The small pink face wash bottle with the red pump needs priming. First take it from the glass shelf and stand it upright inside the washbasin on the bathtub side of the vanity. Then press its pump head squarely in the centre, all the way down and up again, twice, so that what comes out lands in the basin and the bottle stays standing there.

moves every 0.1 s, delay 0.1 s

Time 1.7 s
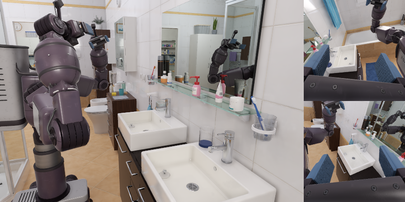C515 R427488465520507598591462485094e440563390 L419489575538506408415540467094e397568648

hold
R504501503499501501500
R511502507499503502500
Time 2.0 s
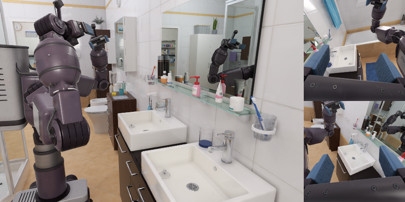C515 R428488465520507598591462485094e440563390 L419489575539506408415540467094e397568648

R523504514497505505500
R536507521495508508500
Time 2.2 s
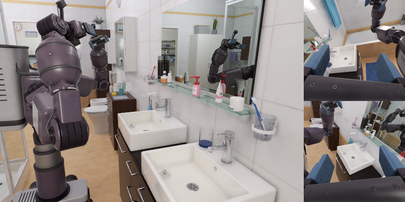C515 R430489467522508597591463483094e440563389 L419489575539506408415540467094e397568648

R546509526494510510500
R550512528494512510500
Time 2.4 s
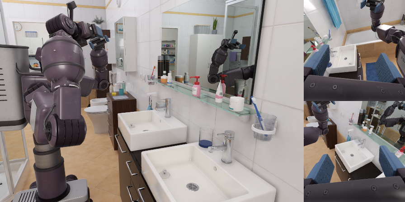C515 R439490472527514595592468479094e438560388 L419489575539506408415540467094e397568648

R552513528494512510500
R553514527494511510500
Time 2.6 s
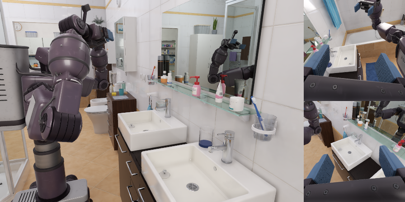C515 R449492478533520592592474472094e436555386 L419489575539506408415540467094e397568648

R551514524494510509500
R546514521495509507500
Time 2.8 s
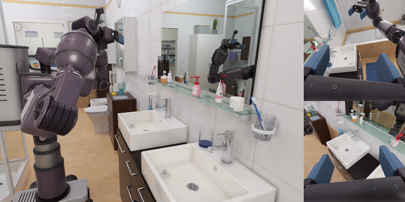C515 R460495484538527588592479467094e434548384 L419489575539506408415540467094e397568648

R542513518496509507500e496466502
R543514516496508507500e515483513
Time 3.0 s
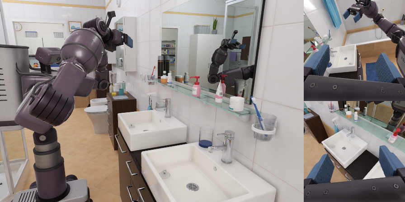C515 R469498488542532585591482462094e432540384 L419489575539506408415540467094e397568648

R544515517496508507500e529498520
R548517519496508507500e536504527
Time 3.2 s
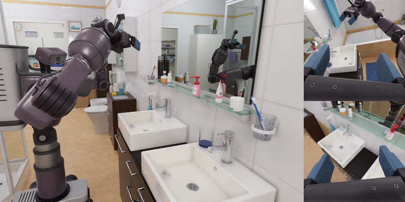C515 R477501491545537581589486458094e434535386 L419489575539506408415540467094e397568648

R551519519496509507500
R552520519496508507500
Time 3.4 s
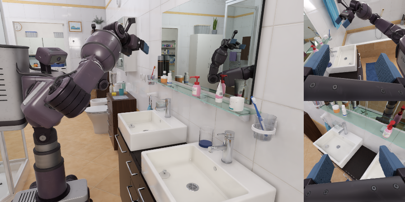C515 R487505495547542578587489453094e441536391 L419489575538506408415540467094e397568648

R553522518495508507500
R555523517495508507500
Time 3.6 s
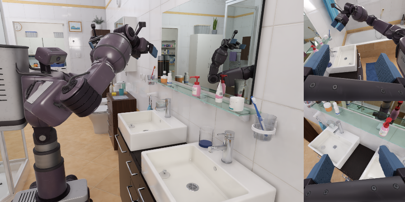C515 R498509499549546574585492448094e448538397 L419489575539506408415540467094e397568648

R554523516496508507500
R553524515496508506500
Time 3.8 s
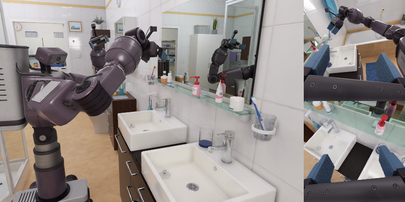C515 R509513503551552569583494444094e455539404 L419489575539506408415540467094e397568648

R553524514496507506500
R553525514496507506500
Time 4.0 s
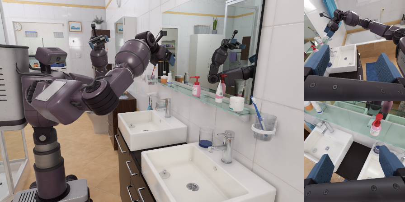C515 R520518506552556565580496440094e460541411 L419489575539506408415540467094e397568648

R553526513497507505500
R552526512497506505500
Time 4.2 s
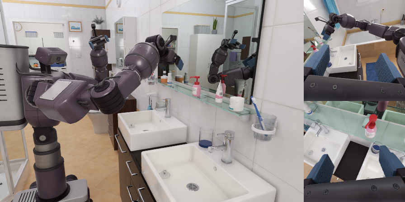C515 R531523508552560561577498436094e464542418 L419489575539506408415540467094e397568648

R550525510497505504500
R541521508498504504500
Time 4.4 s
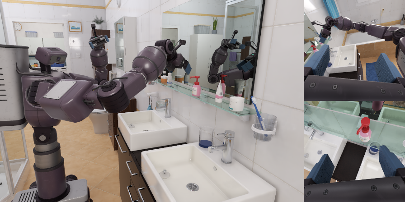C515 R541528511552563558575499434094e468543425 L419489575539506408415540467094e397568648

R528515506498504502500
R515507503
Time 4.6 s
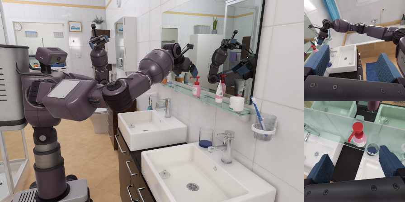C515 R549533512552565555573501432094e470544431 L419489575539506408415540467094e397568648

R505502502500501500500
R501500500
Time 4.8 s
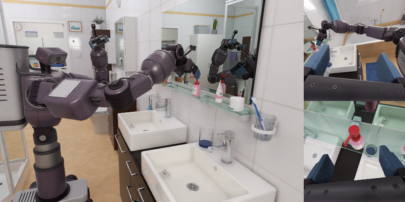C515 R552534513553566554572500430094e471544434 L419489575539506408415540467094e397568648

hold
R500500500500500500497
R501504501
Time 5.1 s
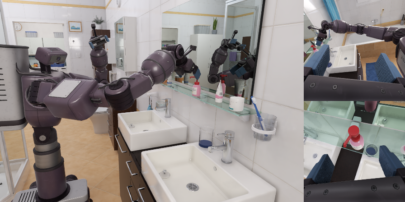C515 R552534513552566554572500430094e471544434 L419489575539506408415540467094e397568648

R504511502500500500491
R508522505
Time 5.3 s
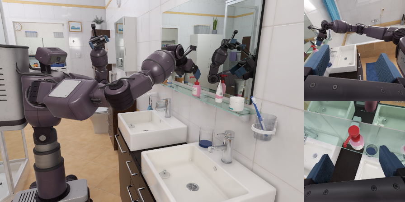C515 R552534513553566554572500430094e471544434 L419489575538506408415540467094e397568648

R512532508500500500496
R514535511
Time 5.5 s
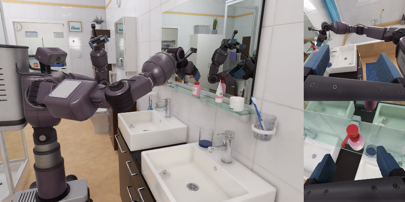C515 R553538514552566554572500430085e472546435 L419489575538506408415540467094e397568648

R516532513
R516525516
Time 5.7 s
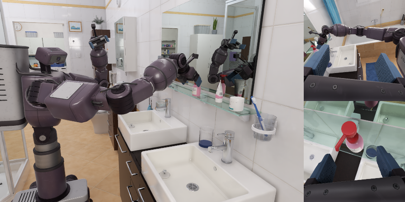C515 R556545516552566554572500430085e472549437 L419489575538506408415540467094e397568648

R516522516
R514517514
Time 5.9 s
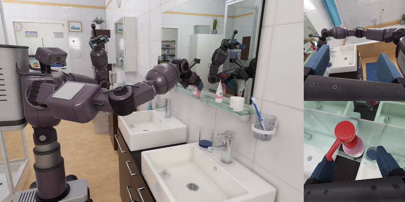C515 R560551519552566554572500430085e473551441 L419489575538506408415540467094e397568648

R511513510500500500460
R506508507500500500460
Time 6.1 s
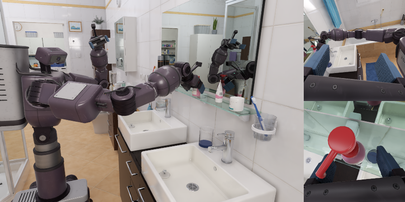C515 R563555522552566554572500430085e474553445 L419489575539506408415540467094e397568648

R503504503500500500460
R501501501500500499460
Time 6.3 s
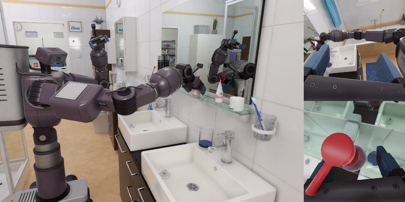C515 R564557524552566554572501431079e475553448 L419489575539506408415540467094e397568648

R500500500500500500460
R500501500500500500460
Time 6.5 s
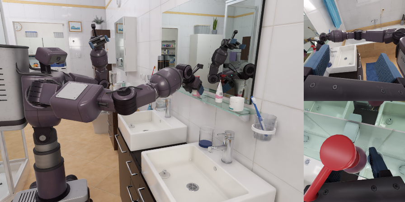C515 R564557524552565555572500431050e475553448 L419489575539506408415540467094e397568648

R500501500500500500490
R500501500500500500490
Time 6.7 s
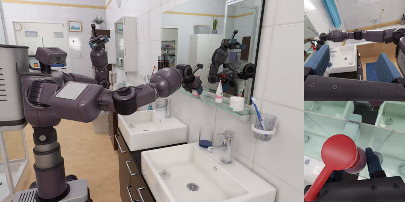C515 R564557524552565554572500431045e475553448 L419489575538506408415540467094e397568648

R500501500500500500490
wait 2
R498494498
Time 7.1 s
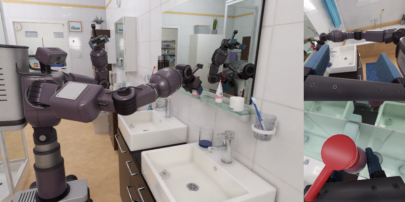C515 R564557524553565554572500431045e475553448 L419489575538506408415540467094e397568648

R494487495
R482483486500502500500
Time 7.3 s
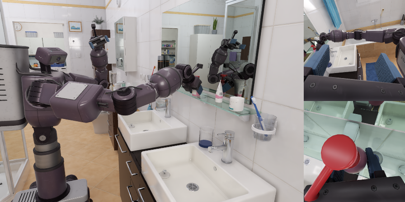C515 R564556524553565554572500431045e475553448 L419489575538506408415540467094e397568648

R468487476500503500500
R460496467500504500500
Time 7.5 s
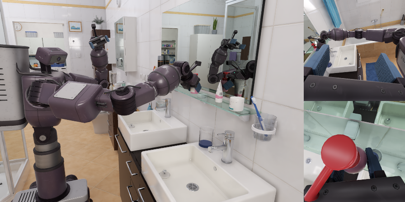C515 R560553520554566553571500429045e474552444 L419489575538506408415540467094e397568648

R459507464500505500500
R467524464500506501500
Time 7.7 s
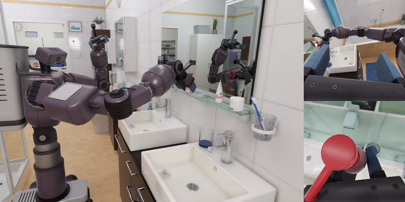C515 R551552513555565552569499427045e471552433 L419489575538506408415540467094e397568648

R477536465500506501500
R490546466500505501500
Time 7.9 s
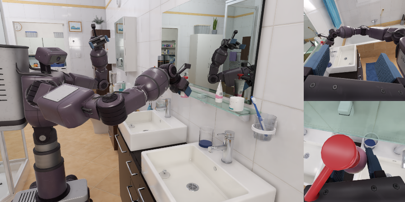C515 R545558506557565549565500424045e466554422 L419489575538506408415540467094e397568648

R498551469500505500500
R503553471500505500500
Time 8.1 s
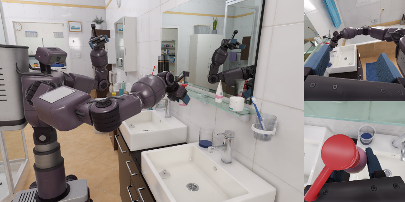C515 R543568499559566547562500422045e462558415 L419489575538506408415540467094e397568648

R504552473500505500500
R505552473500505500500
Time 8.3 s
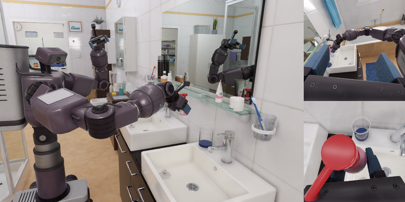C515 R544578494561565545560500420045e459562410 L419489575538506408415540467094e397568648

R505553473500505500500
R504554474500504500500
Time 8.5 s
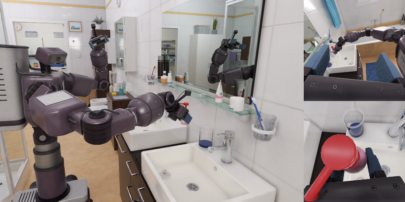C515 R545589488562566543557500418045e456566407 L419489575538506408415540467094e397568648

R503555477499504500500
R503556481499504500500
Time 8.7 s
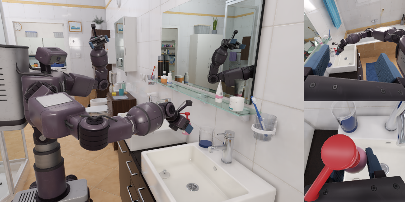C515 R546600483563566541555500416045e454570405 L419489575538506408415540467094e397568648

R503556484500503500500
R502557487500502500500
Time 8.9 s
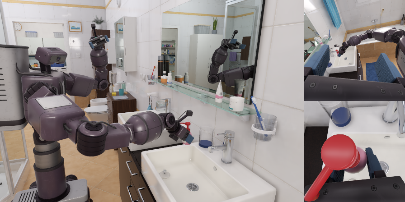C515 R547612479564566539552500415045e452575405 L419489575538506408415540467094e397568648

R501558490500502500500
R500556494
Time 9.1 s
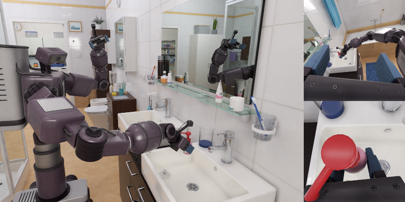C515 R548624477565566539551500414045e450580405 L419489575539506408415540467094e397568648

R500552497
R500538499
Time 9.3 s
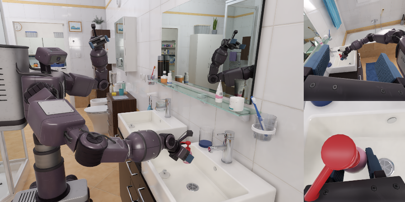C515 R548635476565566538550500414045e449586407 L419489575539506408415540467094e397568648

R499525499
R500511500
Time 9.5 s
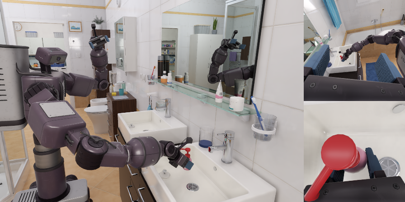C515 R548643476565566538550500414045e449591409 L419489575538506408415540467094e397568648

R499504500
hold
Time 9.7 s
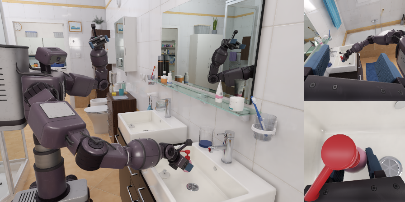C515 R548644476565566538550500414045e448592410 L419489575538506408415540467094e397568648

hold
R500504500
R500510500
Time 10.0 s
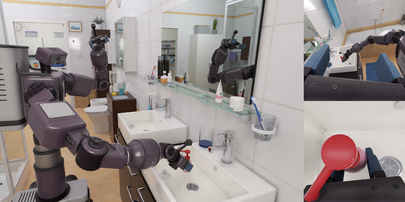C515 R548644476565566538550500414045e448592410 L419489575539506408415540467094e397568648

R500516500e501505504
R500517500e501505505
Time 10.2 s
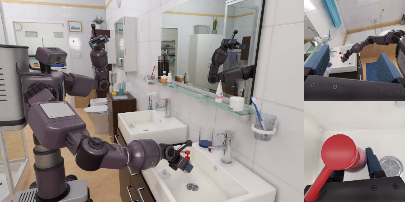C515 R548646476565566538550500414045e448593411 L419489575538506408415540467094e397568648

R500515499
R499511500
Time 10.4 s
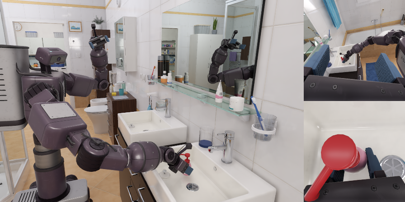C515 R548650476565566538550500414045e448594412 L419489575538506408415540467094e397568648

R499509500
R500507500
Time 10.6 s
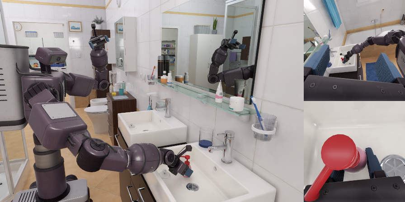C515 R548652476565566538550500414045e448595413 L419489575538506408415540467094e397568648

R500504500
hold
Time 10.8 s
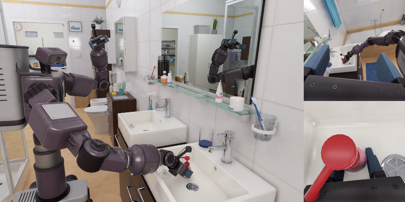C515 R548653476565565538550500414045e448596413 L419489575538506408415540467094e397568648

hold
R500504499499500500539
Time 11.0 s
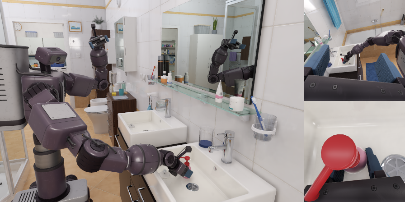C515 R548653476565565538550500414045e448596413 L419489575538506408415540467094e397568648

hold
hold
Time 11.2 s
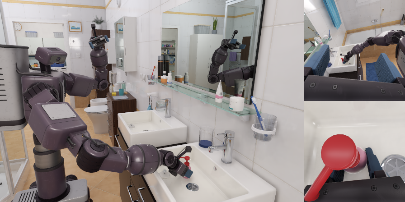C515 R548653476566565538551500414045e448596413 L419489575538506408415540467094e397568648

hold
hold
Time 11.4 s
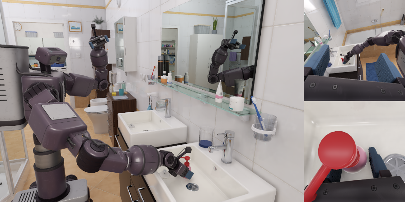C515 R548655476565566538551500414064e448596413 L419489575538506408415540467094e397568648

hold
hold
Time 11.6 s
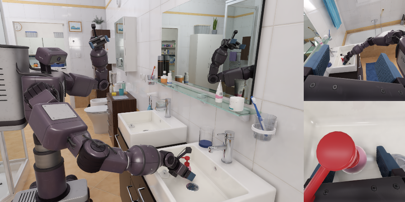C515 R548654476565566538550500414084e448596414 L419489575538506408415540467094e397568648

hold
R499500500
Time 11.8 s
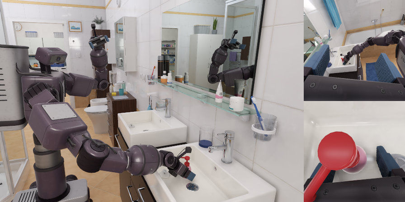C515 R548654476565566538550500414084e448596414 L419489575538506408415540467094e397568648

R495496498
R491490495
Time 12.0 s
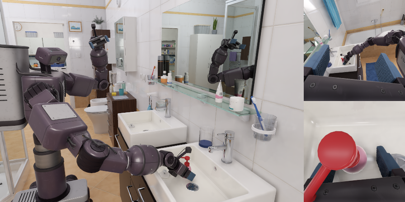C515 R548654476565566538550500414084e448596413 L419489575538506408415540467094e397568648

R484481490499500502500
R478472487498500505496
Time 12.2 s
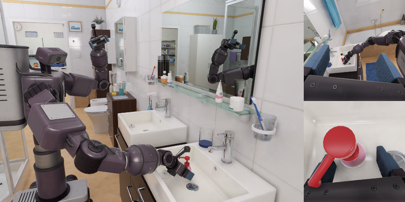C515 R545652474565566538550499414084e447596411 L419489575538506408415540467094e397568648

R477467487495500509500
R481466490493500514477
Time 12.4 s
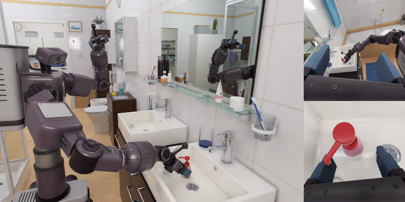C515 R540646471562569536550500413084e445592406 L419489575538506408415540467094e397568648

R489468494491500516500
R496472498491500517460
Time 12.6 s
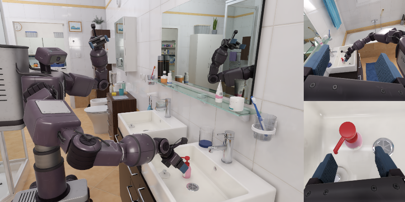C515 R537639469555577532550500413071e445586402 L419489575538506408415540467094e397568648

R502476502491500517470
R506478504491500517464
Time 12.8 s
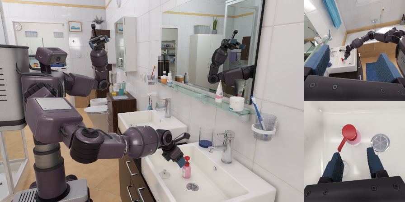C515 R536634469546585526550500413043e448580402 L419489575538506408415540467094e397568648

R509482506491499517500
R511485507491499517485
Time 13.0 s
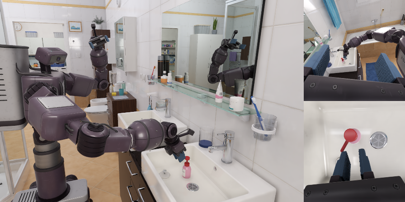C515 R538629470536591521550500413015e452577406 L419489575538506408415540467094e397568648

R513488508491500517500
R514492508490500516495
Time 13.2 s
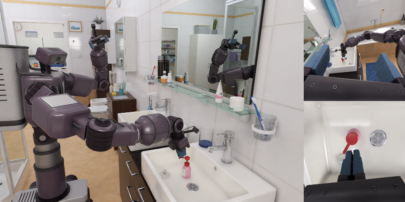C515 R540626471524596515550500414002e457575412 L419489575539506408415540467094e397568648

R514496509491500515500
R514498509492500514500
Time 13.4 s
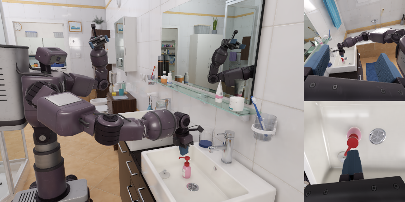C515 R543625473513599508550500414000e463573420 L419489575539506408415540467094e397568648

R511500507494500510500
R507500504496500506500
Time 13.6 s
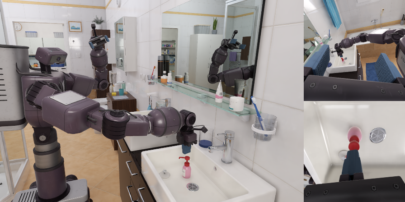C515 R546625475504600503550501414000e467572430 L419489575539506408415540467094e397568648

R503501501498500503500
hold
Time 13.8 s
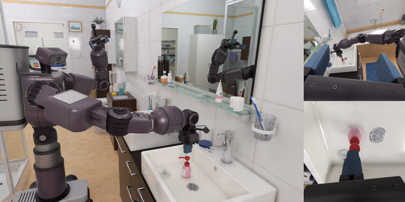C515 R547625475500600501550500414000e469571435 L419489575539506408415540467094e397568648

hold
hold
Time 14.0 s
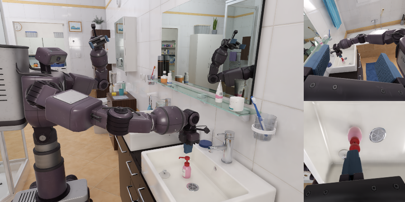C515 R547625475500600500551500414000e470571437 L419489575539506408415540467094e397568648

R500505499
R500510499
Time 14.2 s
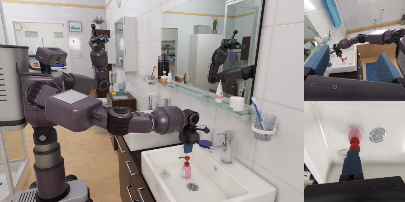C515 R547625475500600500551500414000e470571437 L419489575539506408415540467094e397568648

R500516500
R500517500
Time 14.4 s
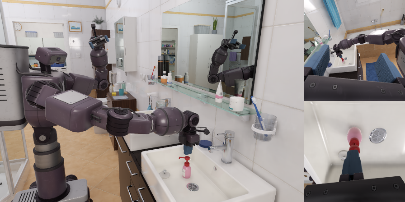C515 R547627475500600500550500414000e470572437 L419489575538506408415540467094e397568648

R499515500
R500512499
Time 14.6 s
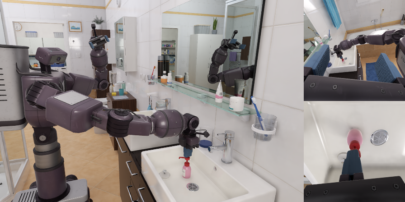C515 R547631475500600500550500414000e469574438 L419489575538506408415540467094e397568648

R500511500
R500513500
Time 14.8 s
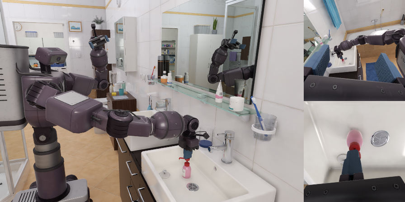C515 R547633475500600501550500414000e469575438 L419489575538506408415540467094e397568648

R500513500
R500512500
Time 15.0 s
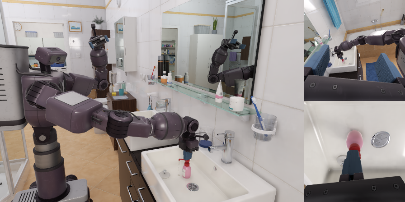C515 R547635475500600501550500414000e469575439 L419489575538506408415540467094e397568648

R500511500
hold
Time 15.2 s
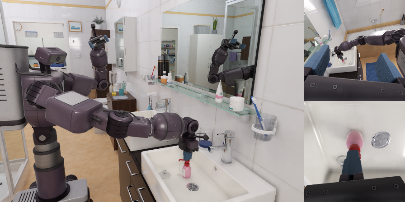C515 R547635475501600501550500414000e469576440 L418489575538506408415540467094e397568648

hold
hold
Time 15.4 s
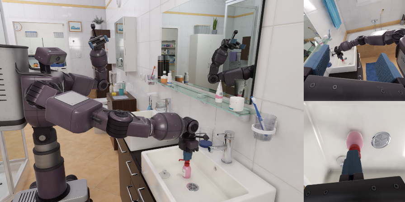C515 R547635475500600500550500414000e469576440 L418489575539506408415540467094e397568648

R500506500
R500501500
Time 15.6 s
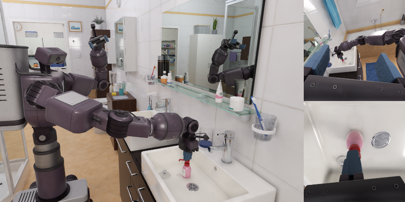C515 R547635475500600500550500414000e469576440 L418489575538506408415540467094e397568648

R500494500
R500488500
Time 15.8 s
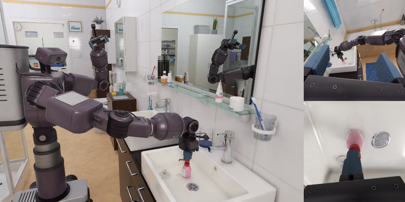C515 R547634475500600500550500414000e469576439 L419489575538506408415540467094e397568648

R500488500
R500490500
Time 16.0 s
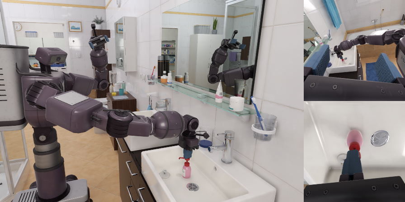C515 R547632475500600500550500414000e469574438 L419489575538506408415540467094e397568648

R500497500
R500505500
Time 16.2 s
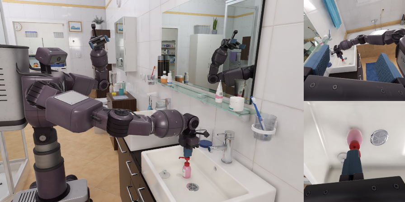C515 R547630475500600500550500414000e469573438 L419489575538506408415540467094e397568648

R499513500
R500515500
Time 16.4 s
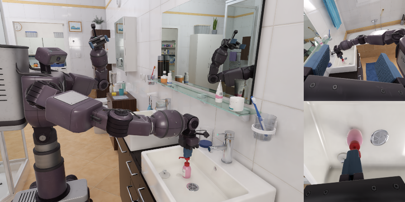C515 R547631475500600500550500414000e469574438 L419489575538506408415540467094e397568648

R500515499
R500514499
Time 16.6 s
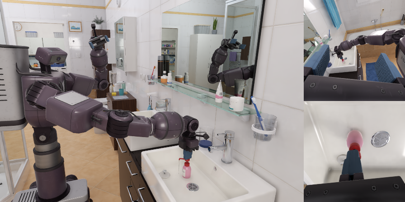C515 R547634475500600501550500414000e469575439 L419489575538506408415540467094e397568648

R500512499
hold
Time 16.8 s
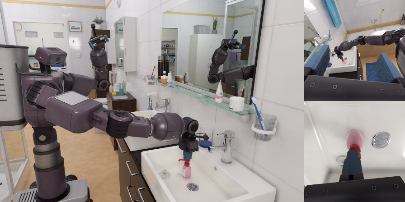C515 R547635475500600501550500414000e469576439 L418489575538506408415540467094e397568648

hold
R500503499
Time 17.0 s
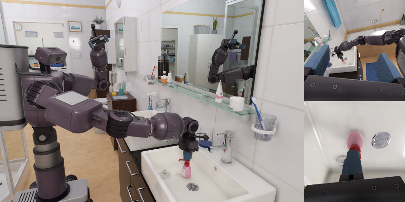C515 R547635475500600501550500414000e469576440 L418489575539506408415540467094e397568648

R500496499
R500483500
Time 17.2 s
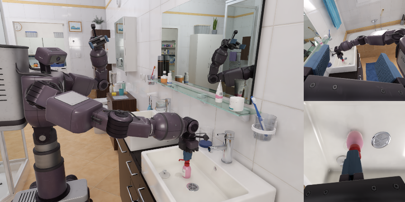C515 R547635475500600501551500414000e469576439 L419489575538506408415540467094e397568648

R499473499500500499516
R494465496502500496500
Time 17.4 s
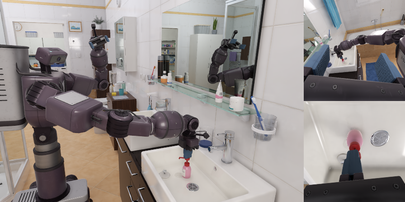C515 R547631475500600500550500414000e469574438 L419489575538506408415540467094e397568648

R488461492504500492540
R481462488507500488540
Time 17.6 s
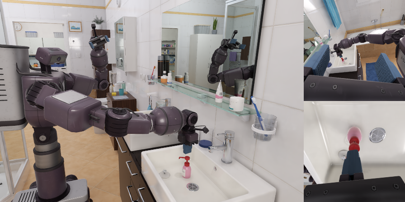C515 R546623474504600502550500414000e469571433 L419489575538506408415540467094e397568648

R477463487509500486540
R475465486509500485540
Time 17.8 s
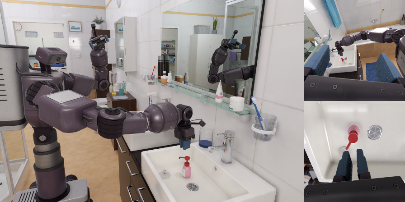C515 R542616472513599507550500414021e465568423 L419489575538506408415540467094e397568648

R476465486509500485540
R477467487509500485540
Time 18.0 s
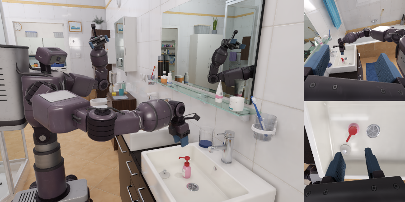C515 R537608469524596513550499414049e459565411 L419489575538506408415540467094e397568648

R479470488508500487537
R484478491506500490500
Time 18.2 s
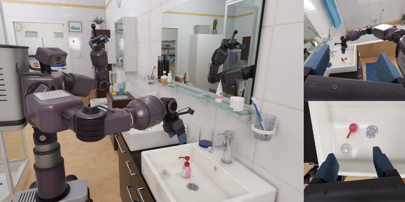C515 R532602466534592519550499414078e453561402 L419489575538506408415540467094e397568648

R490486495504500494500
R495494498
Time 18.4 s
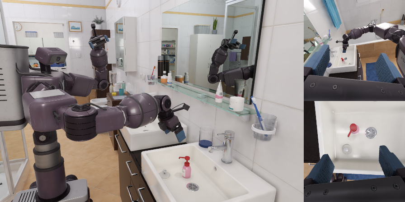C515 R529598464540589522550500413094e448558396 L419489575538506408415540467094e397568648

hold
hold
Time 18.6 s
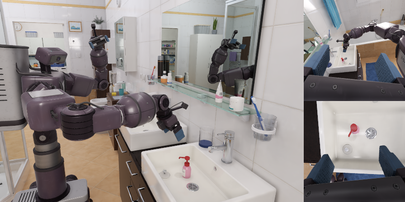C515 R528596464541588523550500413094e446556394 L419489575538506408415540467094e397568648

hold
hold
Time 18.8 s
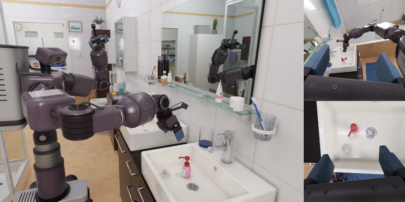C515 R528596464540588523550500413094e446556394 L419489575538506408415540467094e397568648

hold
hold
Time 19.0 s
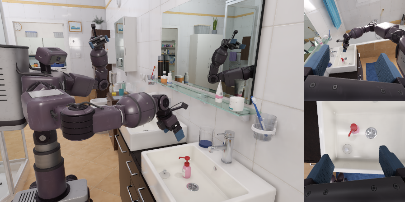C515 R528596464540588523550500413094e446556394 L419489575538506408415540467094e397568648

hold
hold
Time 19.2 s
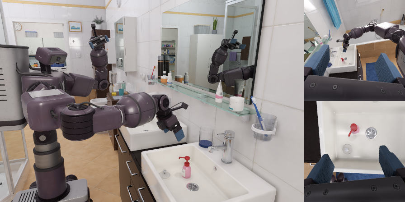C515 R528597464540588523550500413094e446556394 L419489575538506408415540467094e397568648

hold
hold
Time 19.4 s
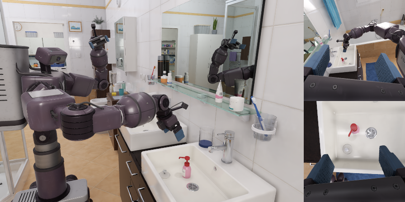C515 R528597464540588523550500413094e446556394 L419489575538506408415540467094e397568648

hold
hold
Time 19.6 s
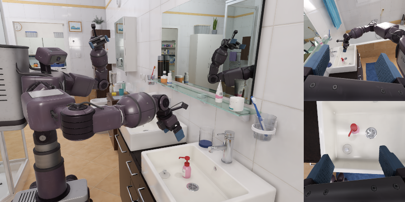C515 R528597464540589523550500413094e446556394 L419489575538506408415540467094e397568648

hold
hold
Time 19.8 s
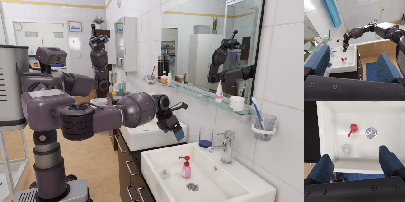C515 R528597464540589523550500413094e446556394 L419489575538506408415540467094e397568648

hold
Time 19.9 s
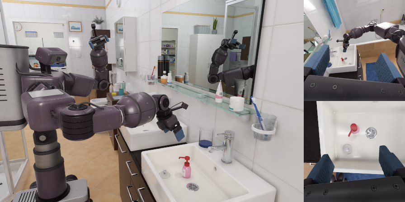C515 R528597464540589523550500413094e446556394 L419489575538506408415540467094e397568648

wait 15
R500500500
done
